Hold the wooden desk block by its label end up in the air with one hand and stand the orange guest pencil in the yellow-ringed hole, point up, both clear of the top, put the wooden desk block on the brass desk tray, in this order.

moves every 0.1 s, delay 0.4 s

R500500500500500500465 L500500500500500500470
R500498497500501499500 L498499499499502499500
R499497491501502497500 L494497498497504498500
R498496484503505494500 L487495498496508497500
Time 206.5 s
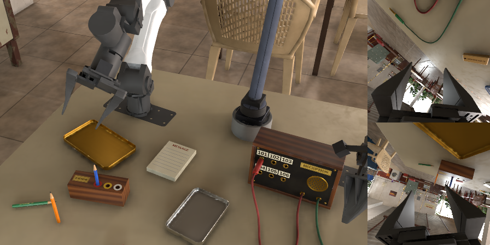C538 R441645434465560428588547496075 L571643362464569437586550505075

R498498478506507491500 L480493500494513496500
R497499472508509488500 L474490501492517496500
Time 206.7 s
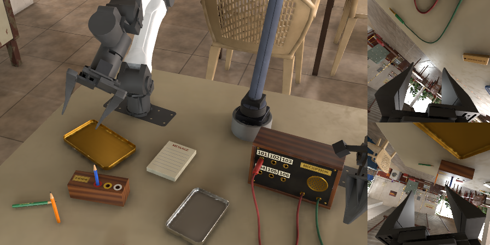C538 R441645434465560428589546496053 L571643362464569437587550505047

R497501469508510485500 L471489502491519495500
R498504467509511484500 L469487501491520495500
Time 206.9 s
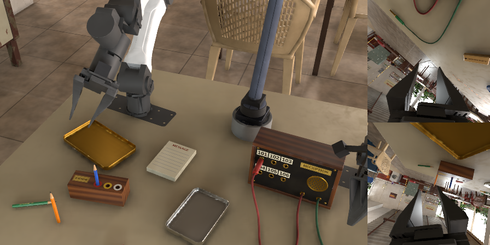C538 R441645433466563430590544495040 L570644363463569437587549502045

R498506468510511483500 L468487501491521495500
R497507468511511483500 L467488501491520495500
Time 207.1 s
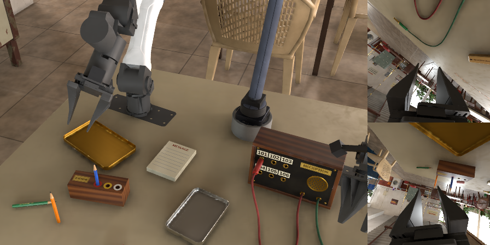C538 R441645427467570437593536492040 L565643364457568440588546489045

R497508468511511483500 L466489503491520495500
R497509469511511484500 L467489504492520496500
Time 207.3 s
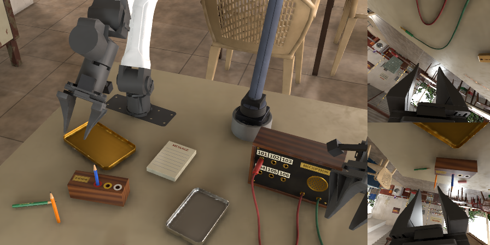C538 R440646421470577443595527487040 L559642365452567443587542475045

R498509471510510485500 L468490505492520497500
R498508476509509487500 L473491505493517498500
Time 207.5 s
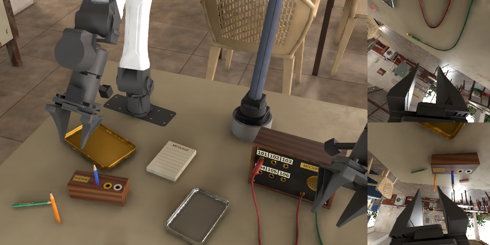C538 R440647414475583451597518481040 L553640366447566447585537462045

R499506484506506490500 L480492504495512499500
R500504492504504494500 L487493501497507500500
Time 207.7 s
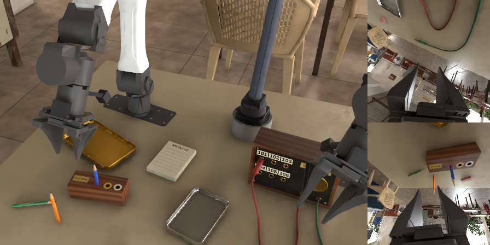C538 R439649408481589458596509475040 L547639368442566452580533449045

R501502497
hold
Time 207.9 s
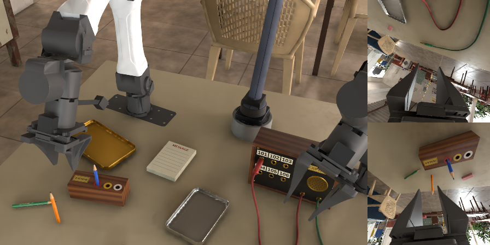C538 R439650404485592463596504471040 L543639369439566456575529441045

hold
R499502494500499499500
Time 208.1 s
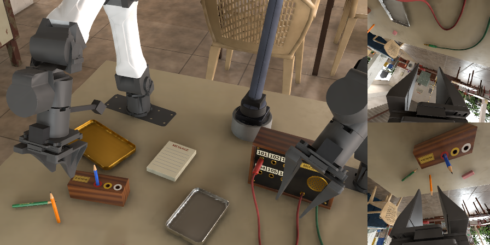C538 R438651401489594467595500467040 L540638370438566459572527436045

R497505489499498499500
R495510483499498499500
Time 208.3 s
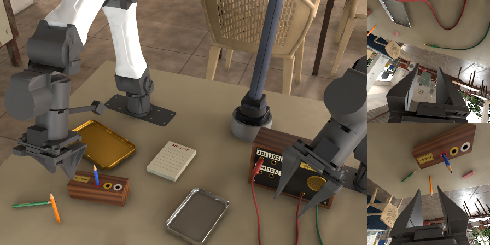C538 R438651401489594468594500467040 L540638370438566459571527435045

R495514478499498499500
R493517476499498499500
R493518477499498498500
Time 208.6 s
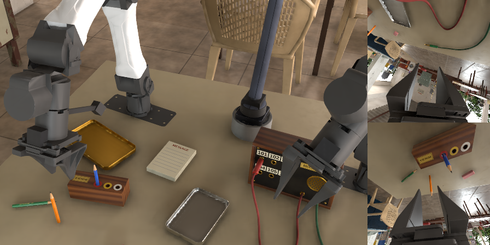C538 R438651400489594468595500467040 L540638370438566459571527435045

R495516481
R496514486
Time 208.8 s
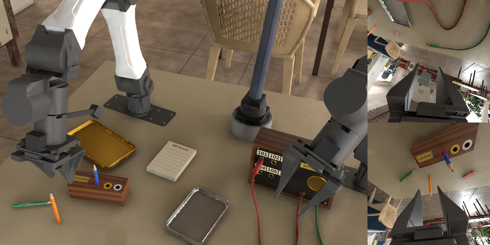C538 R438654398490594468595499469040 L540638370438566459571527435045

R498513493499499499500
R500512497500499499500
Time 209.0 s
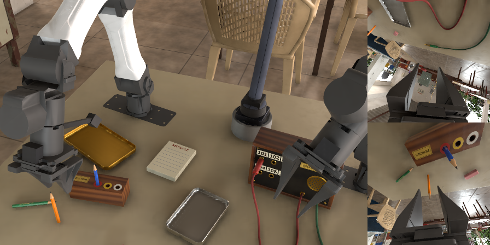C538 R437657395491594468595499469040 L540638370438566459571527435045

R501511501
hold
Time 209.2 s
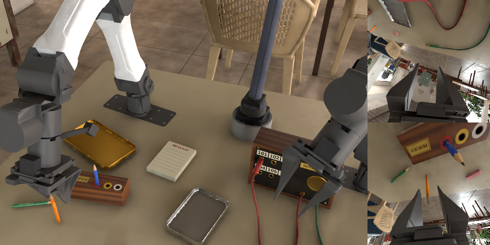C538 R436660391492595469595498470040 L540638370438566459571527435045

hold
R500506500501499499460
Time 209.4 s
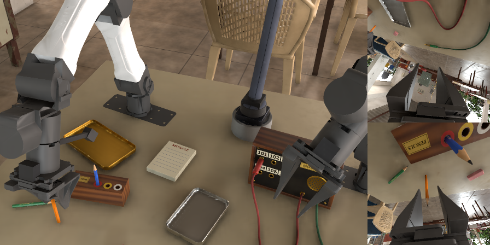C538 R436662390492594468596498471040 L540638370438566459571527435045

R500506500
hold
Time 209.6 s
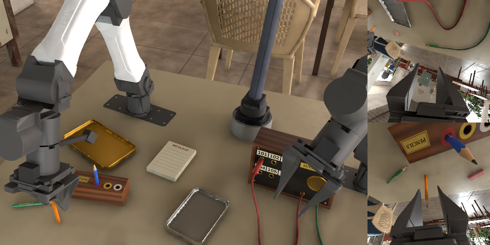C538 R436662390492594468596498471040 L540638370438566459571527435045

R501505500
hold
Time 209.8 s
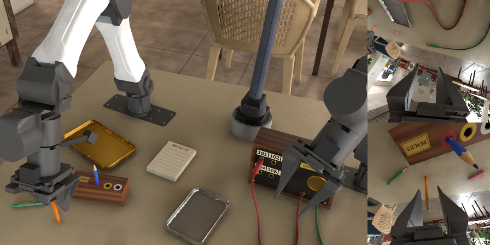C538 R436663391492594468596498471038 L540638370438566459571527435045

hold
R504496498499499499500 L492496500497503500500
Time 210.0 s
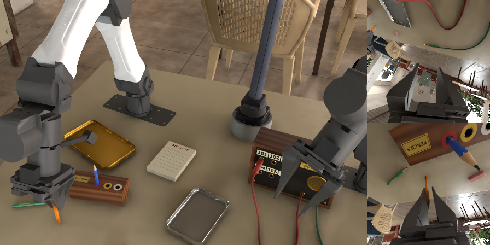C538 R436663391492595468596498471006 L540638370438566459571527435045

R507487497499498499500 L489497503496506499500
R511480496498496499500 L482496508495510499500
R517474493497494500500 L476495513494514498500
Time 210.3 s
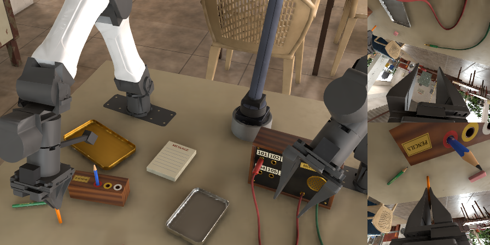C538 R436663391492595468596498471006 L540638370438566459571527435045

R528472490497491500500 L470494518493517498500
R539473488497489500500 L468495520492519497500
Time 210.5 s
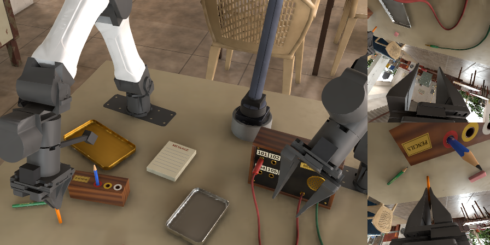C538 R436662391492595469596498471006 L539639371437567460570525433045

R547479489497486500500 L468495521492519497500
R551485492498485499500 L468496521492519497500
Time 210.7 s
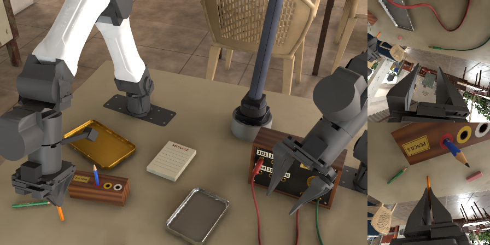C538 R439660390494595469597498474006 L535639374435567464564522427045

R553493495498485499500 L469498522493519497500
R555497496498485499500 L470499523494520496500
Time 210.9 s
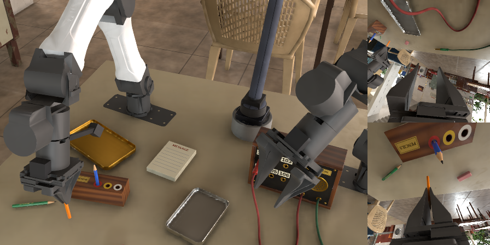C538 R446656388496595468598498481006 L530639378433567470555518418045

R553500499498485500500 L471499522494519496500
R550504502499486500500 L472498522495519497500
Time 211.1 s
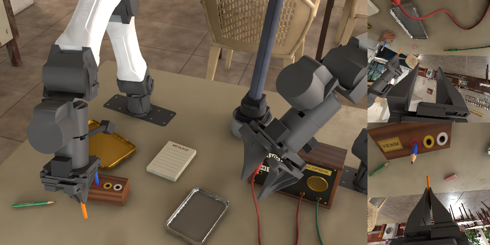C538 R455654387499594467600498491006 L525639383431568475545513412045

R542511505500488499500 L478499519497515498500
R533516504501491499500 L486499513498510498500
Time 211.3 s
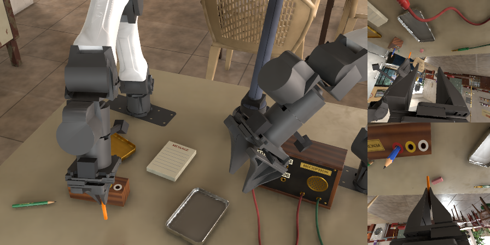C538 R466654385503594466600497501006 L519639387431570482533509406045

R523518503501493500500
R514518502501496500500
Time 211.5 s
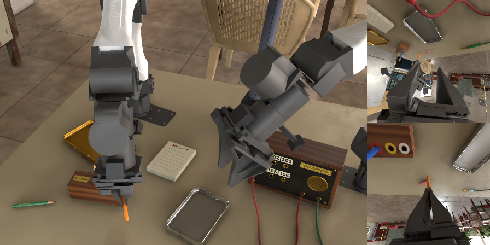C538 R476655386506594467599498511006 L514639391430570488521505402045

R508516502
R504514502
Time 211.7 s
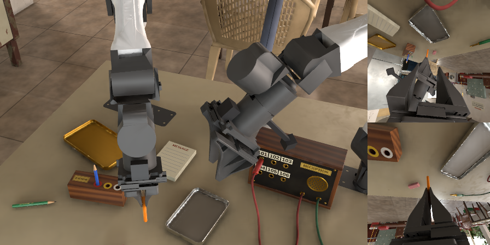C538 R482657387508594467598497517006 L511639394430571491515503401045

hold
hold
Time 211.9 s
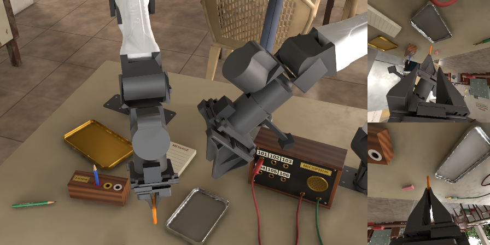C538 R484659387509594467598497520006 L511639394430571492514503401045

hold
R502510501
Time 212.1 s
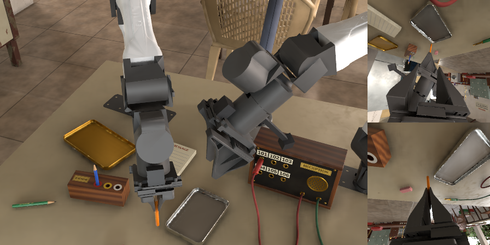C538 R485661387509594467598497520006 L511639394430571492514503401045

R502512501
R502513501
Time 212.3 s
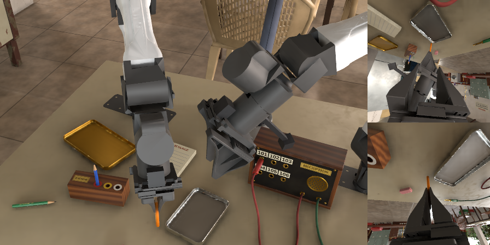C538 R485661387509594468598497520006 L511639394430571492514503401045

hold
R502509500
hold
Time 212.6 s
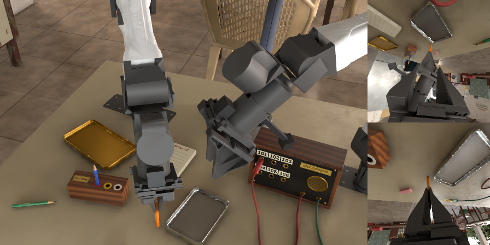C538 R485662387509594468598497520006 L511639394430571492514503401045

hold
R502509501501499500528
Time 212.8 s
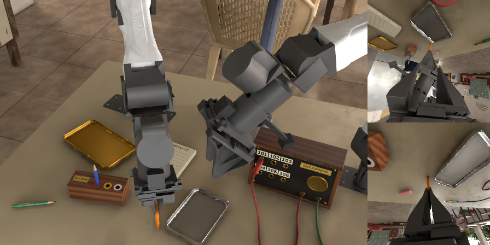C538 R485663387509594468598497520006 L511639394430571492514503401045

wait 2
R502508499
hold
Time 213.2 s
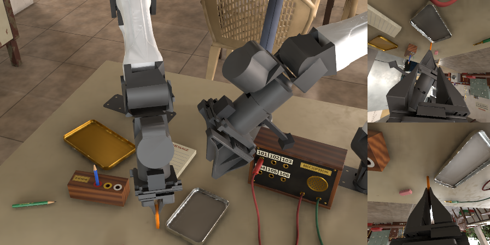C538 R485663387509594468598497520006 L511639394430571492514503401045

hold
R502500500499500500534
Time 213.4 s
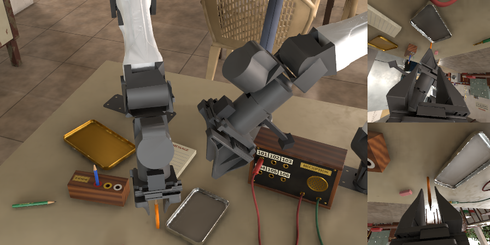C538 R485663388509594468598497520034 L511639394430571492514503401045

R501488501
R499476504498500499500
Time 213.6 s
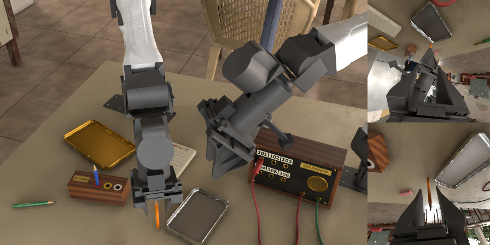C538 R485664388509594469598497520034 L511639394430571492514503401045

R497465507497501498500
R495457506495504497500
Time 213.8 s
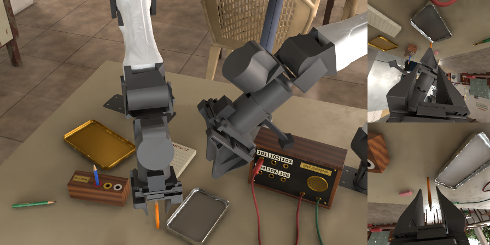C538 R485663388509594468598497520056 L511639394430571492514503401045

R490455503494507495500
R485458501493510493500
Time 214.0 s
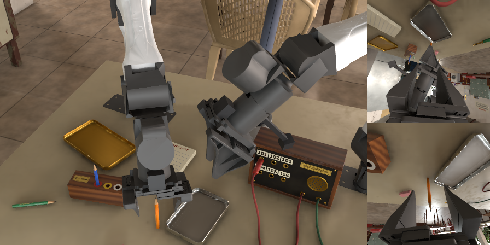C538 R485662389509595470598497520068 L511639394430571492514503401045

R482462499493514492500
R481465497492516491500
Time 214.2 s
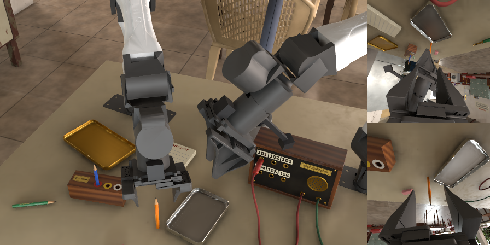C538 R484655391510594468598496519068 L511639394430571492514503401045

R480466495491517490500
R478468497492517489500
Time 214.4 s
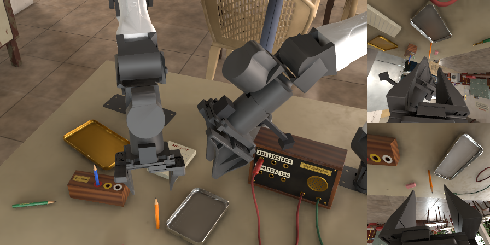C538 R481648391511593464599493513068 L511639394430571492514503401045

R477471500494518489500
R476475504496519489500
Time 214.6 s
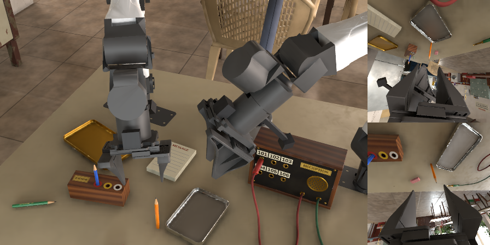C538 R477643390511590459599488502068 L511639394430571492514503401045

R477479506498519488500
R478484506500518488500
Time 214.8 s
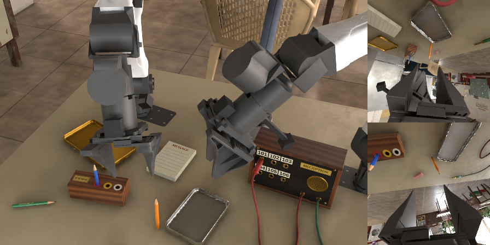C538 R473638390512588454598482491068 L511639394430571492514503401045

R479492505502517488500
R479497506504518488500 L497500501500501500500
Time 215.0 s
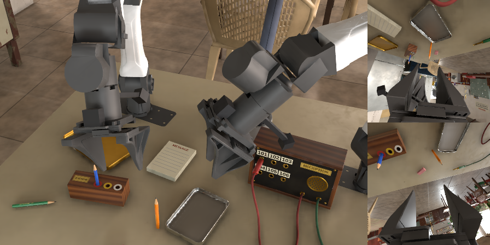C538 R468635390512586451595475479068 L511639394430571492514503401045

R480499507505518488500 L493500499500499501500
R481503508507517488500 L488503497499499501495
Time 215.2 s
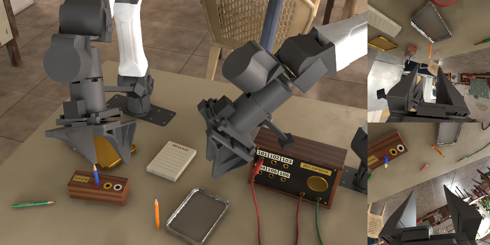C538 R464633391512586450590470470068 L511639394430571492514503401045

R482507508508516488500 L484506496499498501500
R483511508509516487500 L479510496500498502500
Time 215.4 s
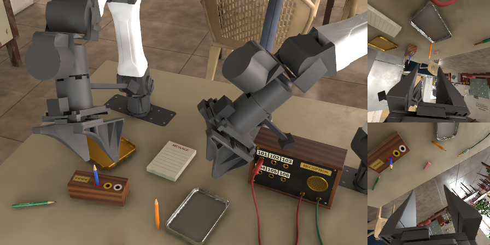C538 R459633392513586450582463457068 L511639394430571492515503401045

R484512509510516487500 L475513495500497502500
R485512510510516487500 L472515493500497502500
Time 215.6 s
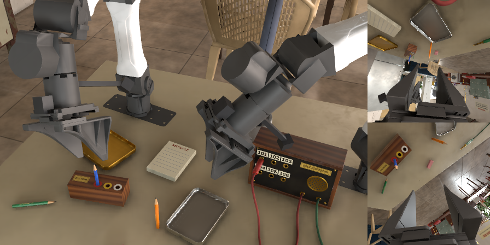C538 R455633394513587452573459446068 L509640394430571491515503401041

R486513510510515487500 L471516493500497502500
R487514510511514487500 L472515494500497502500
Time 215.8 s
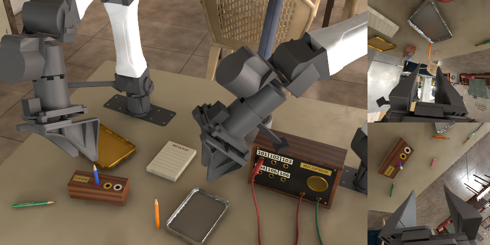C538 R452634395514588454567457439068 L508642393431571490516503401040

R488516511512514487500 L473514495500497502500
R489516510512514487500 L476512495
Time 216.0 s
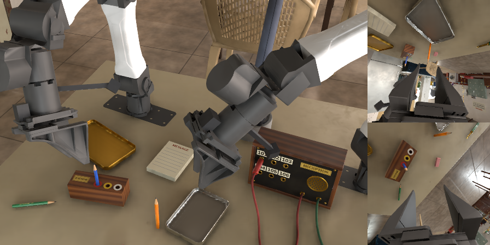C538 R448637398517590459553457427068 L502646392430571489518503402040

R490515510511514487500 L482508496500498501500
R491515510511514487500 L487504498
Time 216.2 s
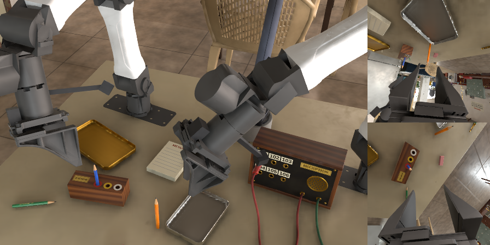C538 R446639399519591462545458422068 L499649391430571488520503402040

R491515511512514487500
R493516512513513486500
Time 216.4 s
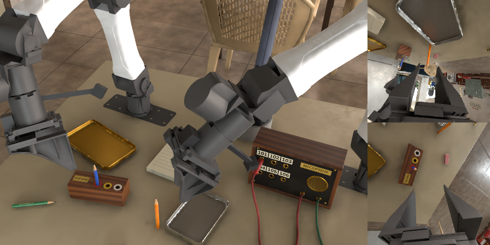C538 R444643401523592468535461414068 L495652390430571488521504402040

R494516512513513485500
R494515511512513486500
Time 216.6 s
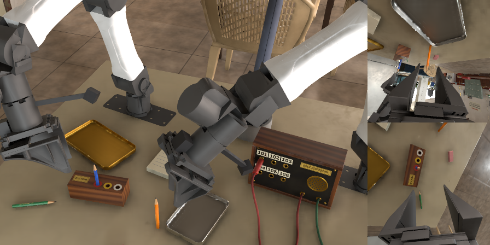C538 R441646404528592473521466408068 L492654389431571487522504403040

R493514510512513486500
R494514510512513486500
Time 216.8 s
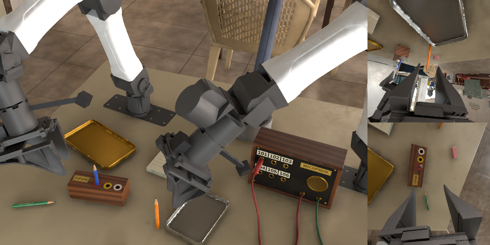C538 R440650406534591478510473404068 L492654389431571487522504403040

R495513509512512487500
R496511507510510489500
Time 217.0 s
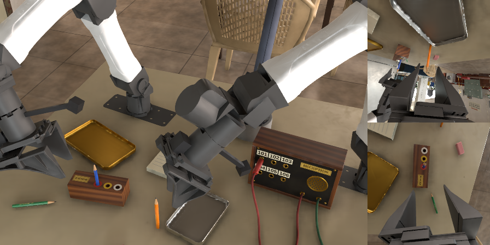C538 R439652408539590482503479402068 L492654389431571487522504403040

R497508505508507492500
R498504503505505494500
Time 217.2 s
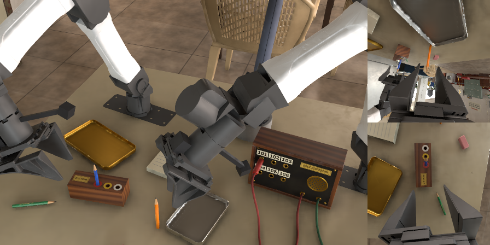C538 R437655411546587486491489401068 L492654389431571487522504403040

hold
hold
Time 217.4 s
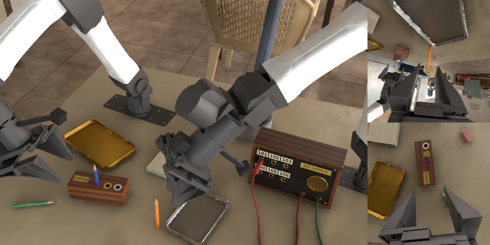C538 R437658412551585489484497401068 L492654389431571487522504403040

hold
R503500497499501499500 L492500499
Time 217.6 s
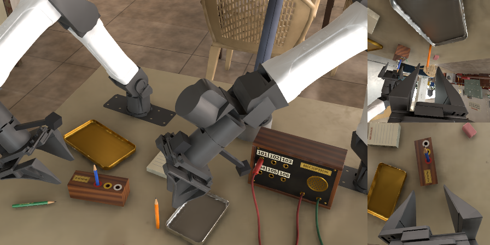C538 R436659413554584491482501402068 L492654389431571487522504403040

R507502496498501500500 L489503498499499502505
R510507495 L485508497
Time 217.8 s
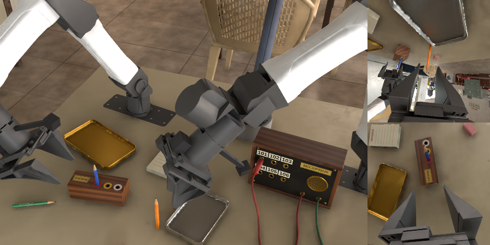C538 R436659414554584491481501402068 L492654389431571487522504403040

R515509495498501500500 L481512497
R516509494497501500500 L479515496
R515509494 L479514496
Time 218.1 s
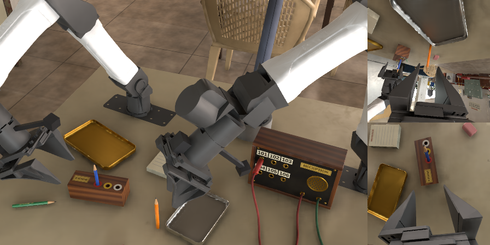C538 R437659413554583491481501402068 L492654389431571487522504403040

R512507494497501501500 L482511497
R509506495 L484508497
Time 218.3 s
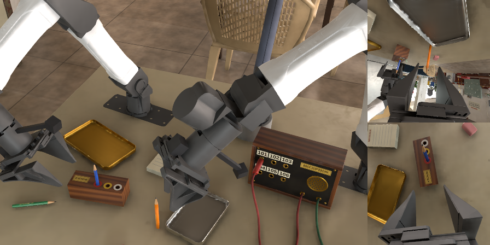C538 R439662413554583490481501402068 L490656388430570486522503403045

R506503497 L488506498
R504501498498501500500 L491504499
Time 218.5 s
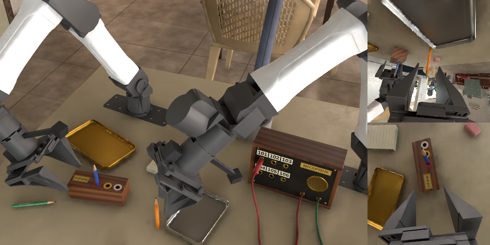C538 R442664412555583489480500402068 L487660388430571487522503403045

R503499498
hold
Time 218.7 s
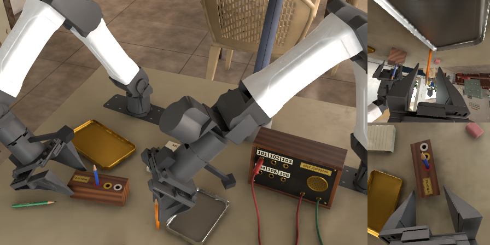C538 R444666411554583488480499402068 L484662387430570486522503403045

R502497497
R502497497498500501460 L494500500500499501460
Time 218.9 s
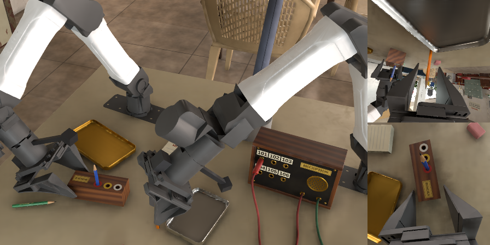C538 R444667411554583488480499402068 L483663387430570486522503403045

R501497497498500500460 L494500500500499501460
R501496497498501500460 L494499500500499501464
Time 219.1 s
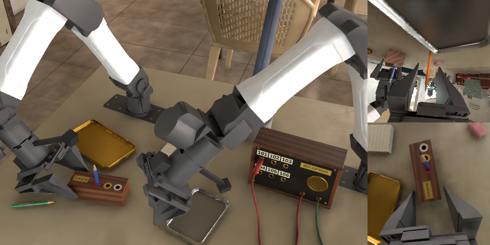C538 R445668411554583488480499402068 L483663387430570486522503403045

R501496497498501500460
R501497498498501500490
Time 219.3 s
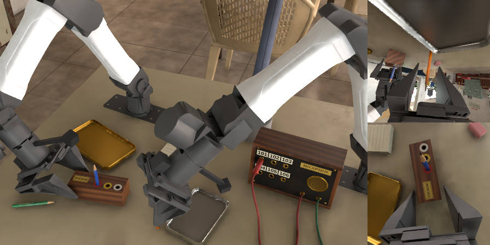C538 R445668411554583488480499402061 L483663387430570486522503403036

R501497498498500500490
R502497497498500500490
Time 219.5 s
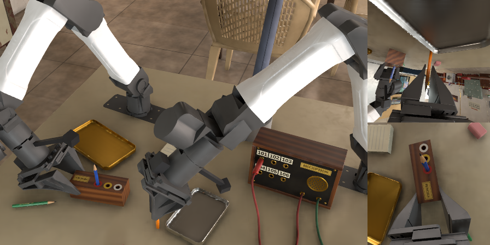C538 R445668411554583488480499402045 L483663387430570486522504403006

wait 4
R501490498499501500500 L496493500
R502482497499501499500 L497485501500500501500
R506473495498500498500 L499478502500501501500
R511465491497499498500 L501470504499502502500
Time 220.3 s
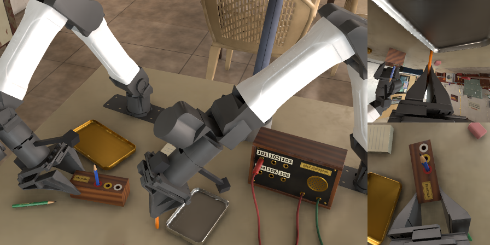C538 R445668411554583488480499402045 L483663387430570486522504403005

R523463487496497499500 L503458503499503503500
R534465483496496499500 L507448501499503503500
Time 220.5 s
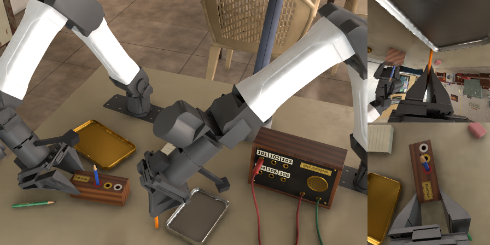C538 R445667411555583489479500402045 L482662387430570487522504403005

R543470479496494498500 L514444504499505503500
R546475477497493498500 L521445508499507503500
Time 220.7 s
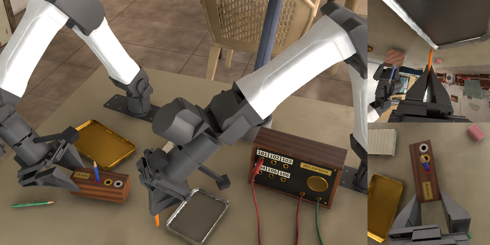C538 R446664411555583489480500402045 L483660387431571487522504403005

R549478479499493497500 L526450510500508502500
R552479481501493496500 L529454511500509502500
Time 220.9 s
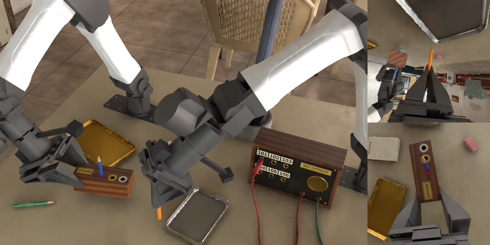C538 R450659409555583490483499401045 L484654387430571488521504402005

R551478483500493496500 L529459511499509502500
R545479486500494497500 L527465511499508502500
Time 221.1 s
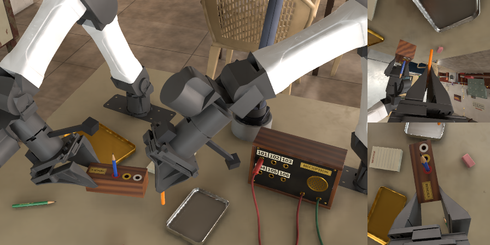C538 R460656404555583492489498401045 L488642389429570491516503401005

R535483490500495497500 L521472509500506502500
R525487493 L516479506500504502500
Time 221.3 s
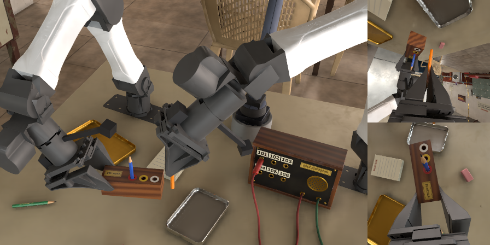C538 R469654401556583496495499400045 L494635391428570495510504401005

R516491495501499496500 L509486502
hold
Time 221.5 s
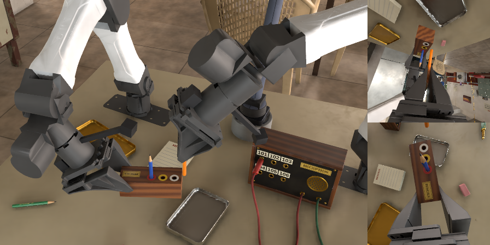C538 R476651398556583498499498400045 L498631393428569498506503400005

L502492500499501501500
hold
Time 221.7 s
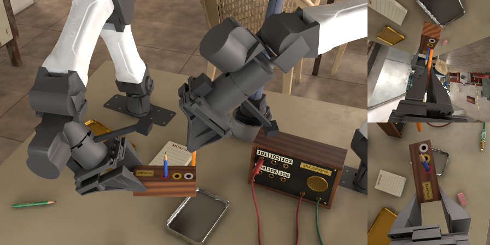C538 R481649397555583499502498400045 L501627395428569501503504400005

hold
L494496501499502502500
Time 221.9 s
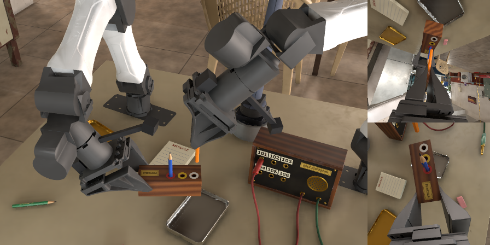C538 R483649396556583501503499400045 L502626395428569501502504400005

L486500503499503502500
L480505501499503501500
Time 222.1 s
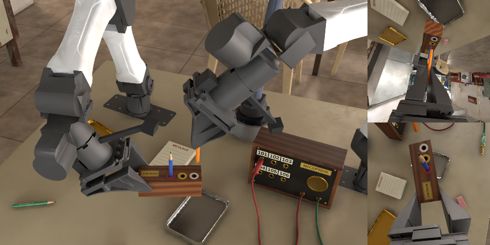C538 R483649396556583500503499400045 L503626395428569501502504400005

L478510501499504500500
L483515501
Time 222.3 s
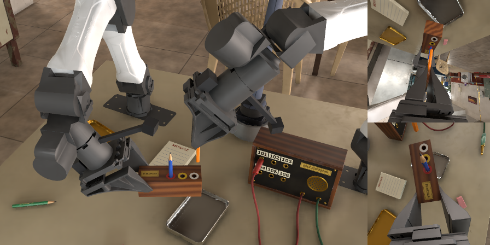C538 R483649396556583500503499400045 L502626396428569502501503400005

L489516501500503499500
L493513502
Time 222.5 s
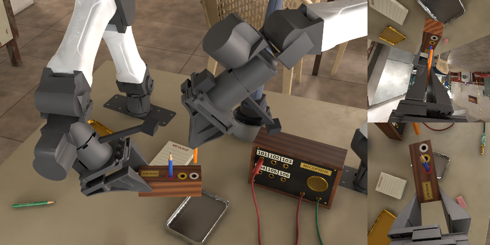C538 R483649396556583500503499400045 L500627396428569502500503400005

L496511502
hold
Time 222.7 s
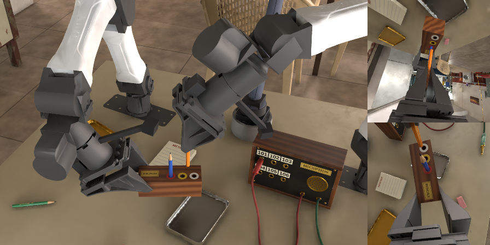C538 R483649396556583500503499400045 L497630395428570503499503400005

hold
L499508503
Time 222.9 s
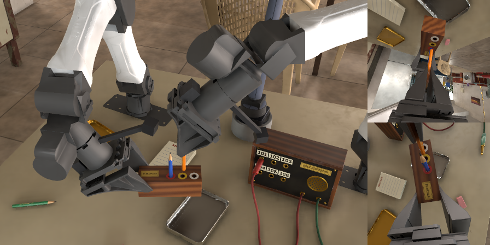C538 R483649396556583500503499400045 L496631395429570503498503400005

hold
L499508502
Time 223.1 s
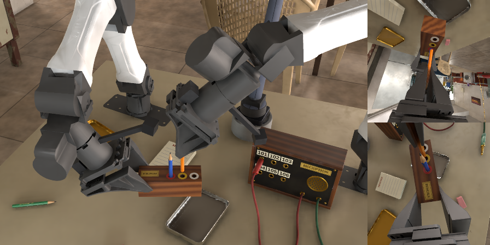C538 R483649396556583500503499400045 L495631395428569503498503400005

L498509502
L499512502499502499500
L499514502
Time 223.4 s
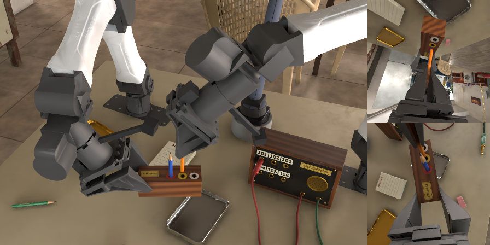C538 R483649396556583500503499400045 L496632395428570503498503400005

L499515502
L498514501
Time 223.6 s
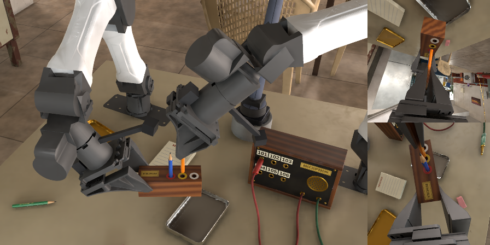C538 R483649396556583500503499400045 L496632395428570503498503400005

L499514501
L500513502
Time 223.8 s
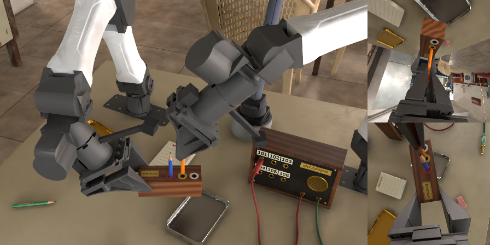C538 R483649396556583500503499400045 L496634395429570503498502400005

hold
hold
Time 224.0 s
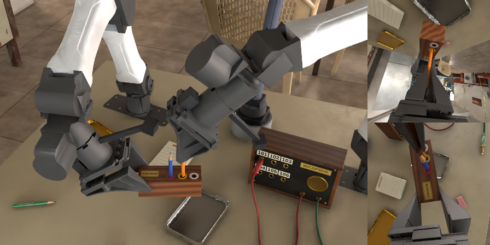C538 R483649396555583501503499400045 L496635395428570503498502400005

hold
L500513502500502499500
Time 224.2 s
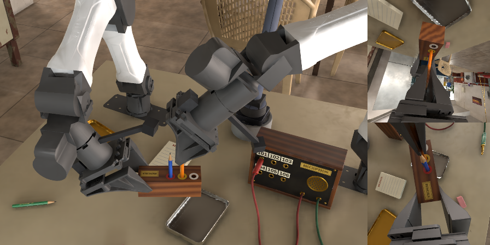C538 R483649396555583501503499400045 L495636395428570503498502400005

L500518502
L500521502
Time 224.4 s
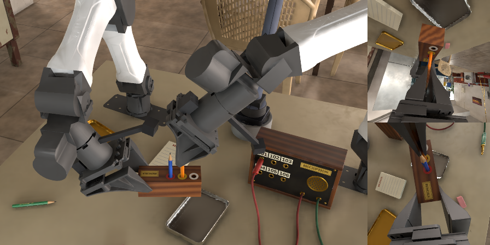C538 R483649396555583501503499400045 L495637395428570503498502400005

L499520502
L499516503
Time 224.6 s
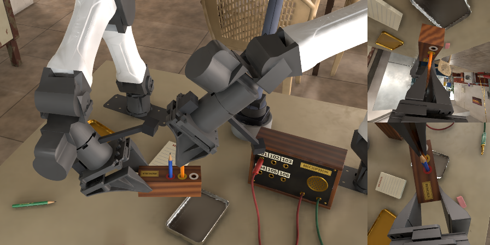C538 R483649396555583501503499400045 L495637395428569503497502400005

hold
hold
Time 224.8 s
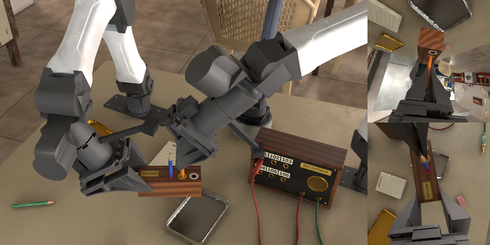C538 R483649396555583501503499400045 L495640395428570503497502400005

L500508501500501499511
hold
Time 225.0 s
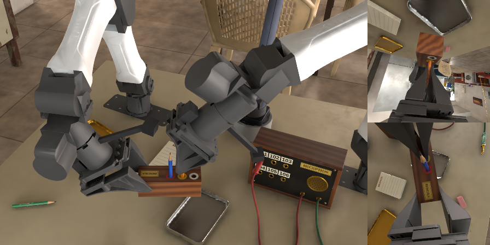C538 R483649396555583501503499400045 L495642395428570503497502400005

hold
L500507502
L501506502
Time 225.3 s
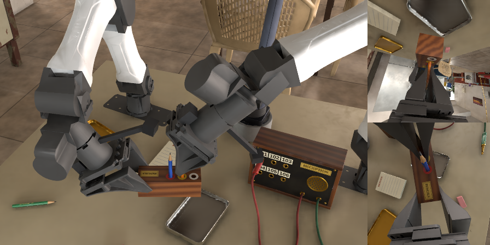C538 R483649396555583501503499400045 L495642395428569503497502400005

L505501500
L510495499
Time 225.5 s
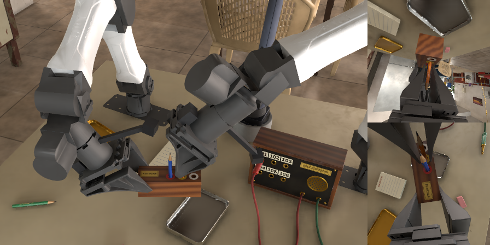C538 R483649396555583501503499400045 L495643395428569503497502400016

L517488501
R504493499 L521480500500500500500
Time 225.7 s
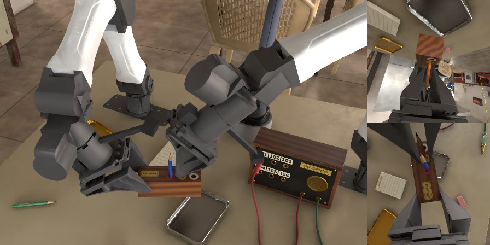C538 R483649396555583501503499400045 L495643395428570503497502400016

R499493502499503496500 L525473499499498500500
R494493509498506497500 L530470500499497498500
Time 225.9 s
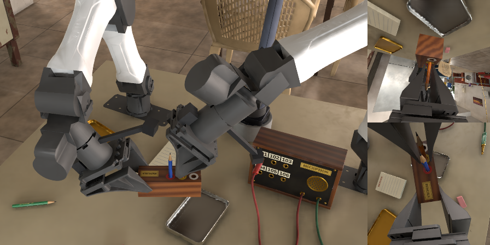C538 R483649396555583501503499400045 L496643395429570503497502400016

R487493521498510496500 L535473504500495495500
R481492530498512496500 L539476508501494492500
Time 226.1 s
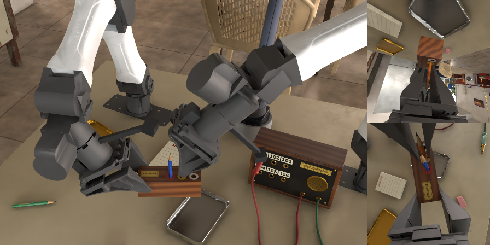C538 R482649396555583501503499400045 L499641395429571504496502400016

R477492537497514497500 L541481509501493490500
R476493540497514497500 L537484508501494490500
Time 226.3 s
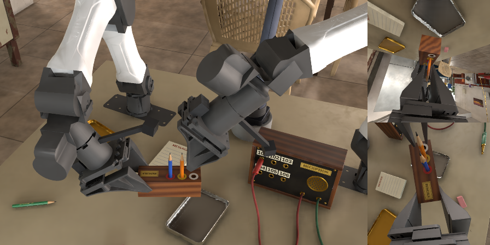C538 R481650397555584500501499400045 L504636395430571503498502400016

R475496544499514498500 L529488507501495493500
R475498545500514498500 L520490505501497496500
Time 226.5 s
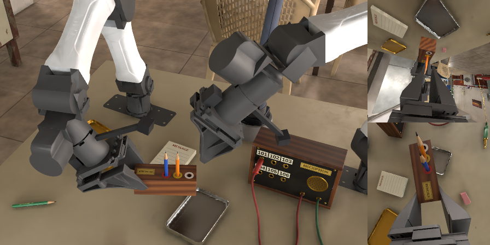C538 R478650402555583497495500400045 L510633397433575501501502400016

R475500545501514498500 L511492503500498498500
R475500545501515497500
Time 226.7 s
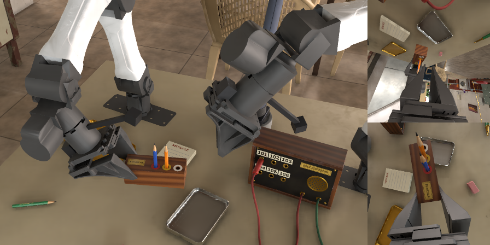C538 R472650409555583491485499401045 L518630398440580499506503400016

R477500544500515497500
R477500545500515497500
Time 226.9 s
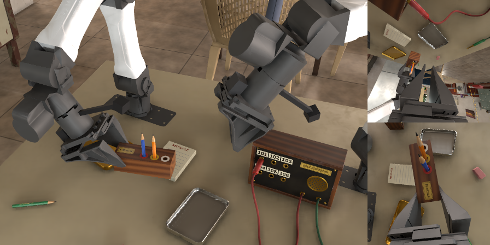C538 R468650416554583488478500402045 L522629399443582499508504400016

R479500545500514497500
R479502544500514497500
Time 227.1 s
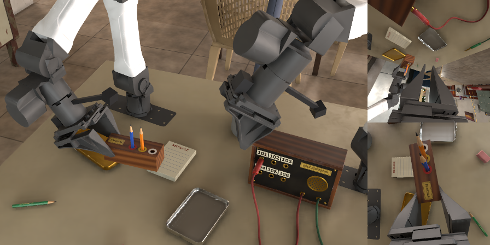C538 R461652426552583482466501406045 L525629399445584498509504400016

R480505540501514497500
R481509534500512496500
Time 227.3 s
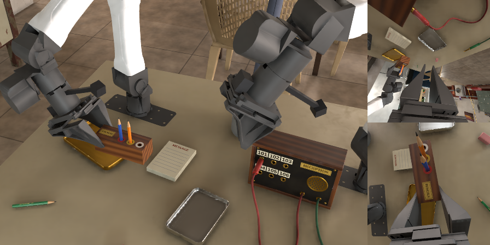C538 R455653435550583476456501410045 L525629399445584498509504400016

R488513524500509495500
R494516515500506495500
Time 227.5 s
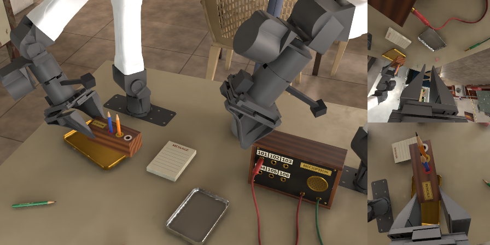C538 R449654443548583472447501415045 L525629399445584498509504400016

R499513507
R502509503
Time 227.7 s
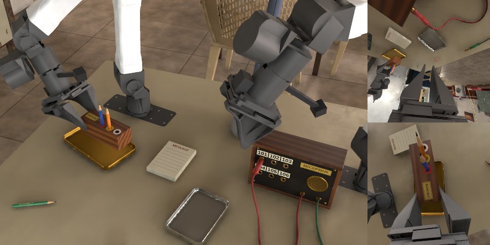C538 R443655450543584468440501420045 L525629399445584498509504400016

R504505501
hold
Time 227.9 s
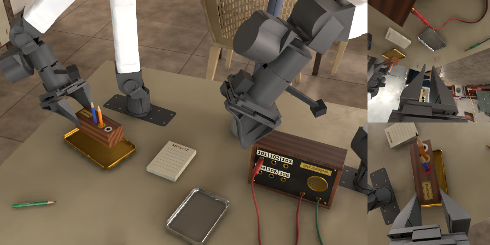C538 R441658454543583466436502423045 L525629399445584498509504400016

R503500500
hold
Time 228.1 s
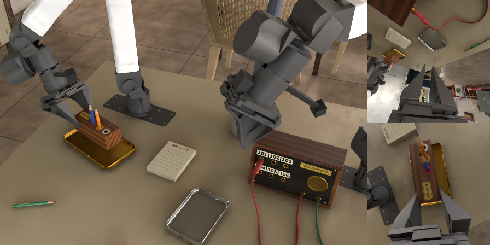C538 R440661456543583465434503425045 L525629399445584498509504400016

R503500500
R503502498498501498500
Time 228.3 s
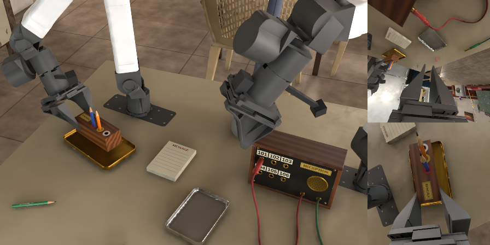C538 R440662456544583465434503425045 L525629399445584498509504400016

R504505497497501499500
R504508496496502499500
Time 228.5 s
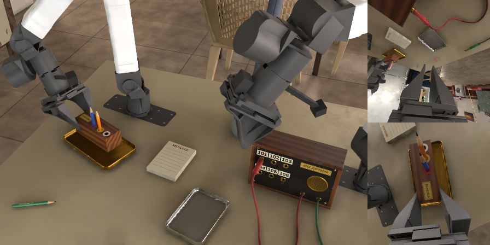C538 R440662456544583465434503425045 L525629399445584498509504400016

R504510496497503499500
R503509495497503499500
R503506495
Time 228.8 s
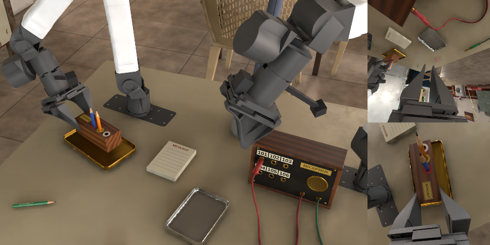C538 R440663456543583465434502425045 L525629399445584498509504400016

hold
R502503498498502498500
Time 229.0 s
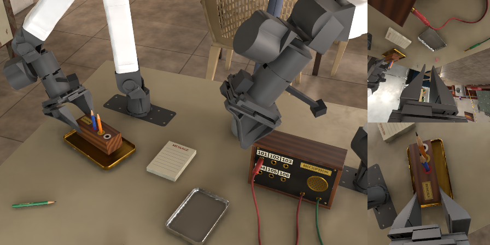C538 R440665455542583464434501425045 L525629399445584498509504400016

hold
hold
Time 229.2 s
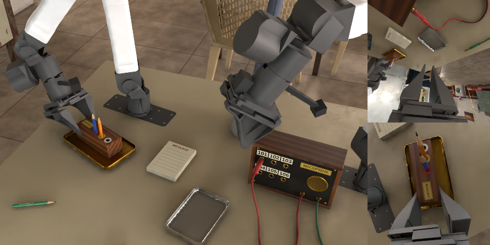C538 R440667455541583463433500426045 L525629399445584498509504400016

R502503498499501499518
hold
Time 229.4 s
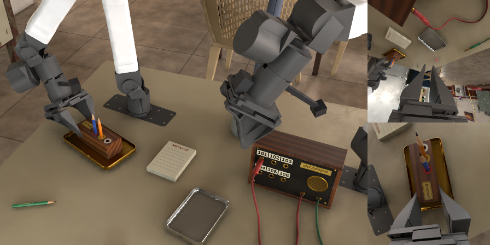C538 R440667455541583462433499426045 L525629399445584498509504400016

hold
hold
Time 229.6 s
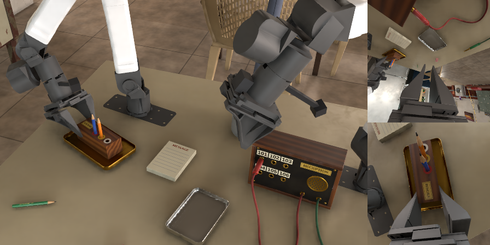C538 R440667455541582461432499426045 L525629399445584498509504400016

R500501499
R497496501501501501500
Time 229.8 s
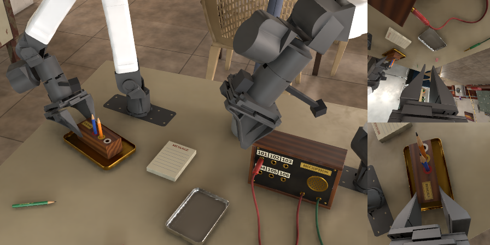C538 R441667455541582461433499426062 L525629399445584498509504400016

R494490503502501502500
R492481505503500504500
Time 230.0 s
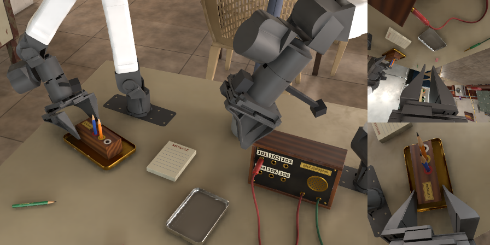C538 R441667455541582461432499426063 L525629399445584498509504400016

R491474505504500506500
R495465503505499508500
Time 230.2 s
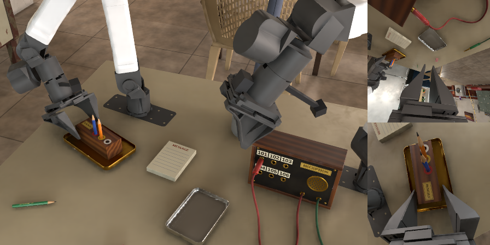C538 R441667455541582461432499426063 L525629399445584498509504400016

R499459501507499509500
R502456499508499509500
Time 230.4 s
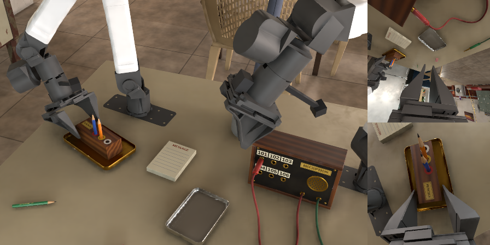C538 R440665455541583462432500426063 L525629399445584498509504400016

R503458499508500509500
R503467500506500507500
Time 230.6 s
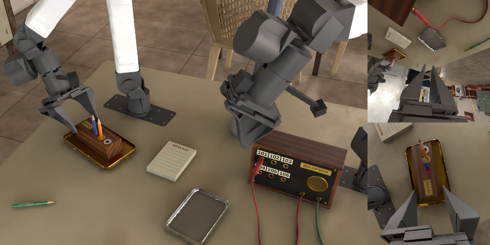C538 R439661456539585464433499426063 L525629399445584498509504400016

R503476501505500505500
R503487501
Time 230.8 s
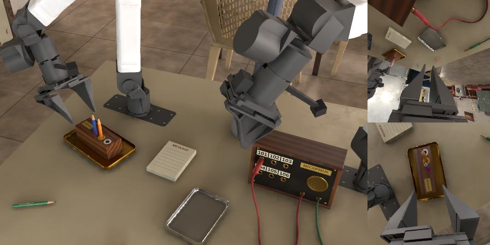C538 R439652456532589469433498426063 L525629399445584498509504400016

R502493501
hold
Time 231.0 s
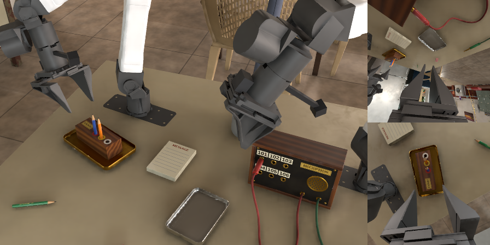C538 R439645455527592473433498426063 L525629399445584498509504400016

hold
hold
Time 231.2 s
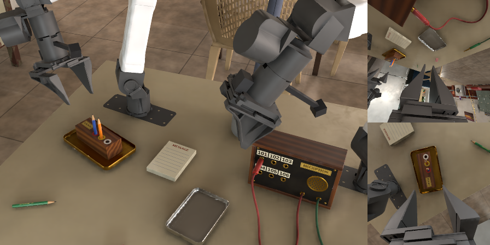C538 R439641455525593475433498425063 L525629399445584498509504400016

R500497501
hold
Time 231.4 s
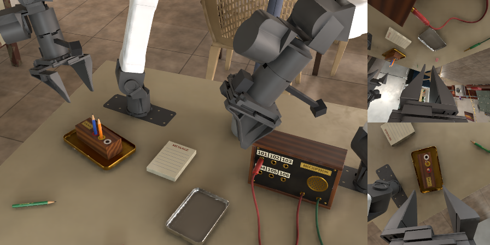C538 R440641455525593475433498426063 L525629399445584498509504400016

hold
hold
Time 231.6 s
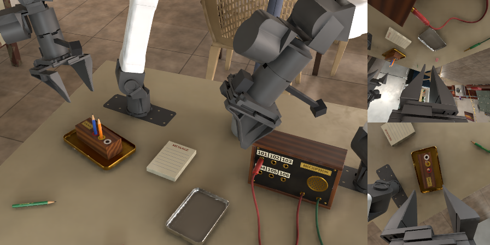C538 R440641455525593475433498426063 L525629399445584498509504400016

hold
hold
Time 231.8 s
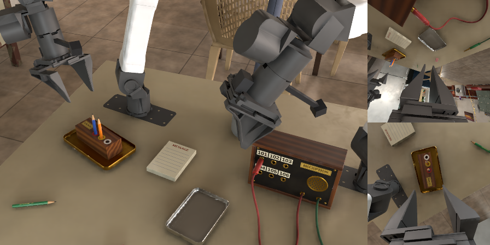C538 R440641455525593475433498426063 L525629399445584498509504400016

hold
hold
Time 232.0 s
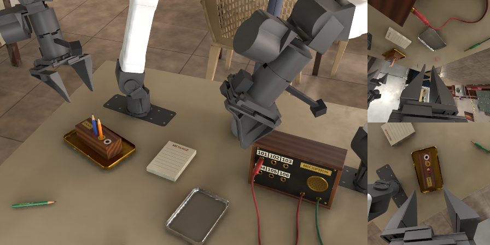C538 R440641455525593475433498426063 L525629399445584498509504400016

done
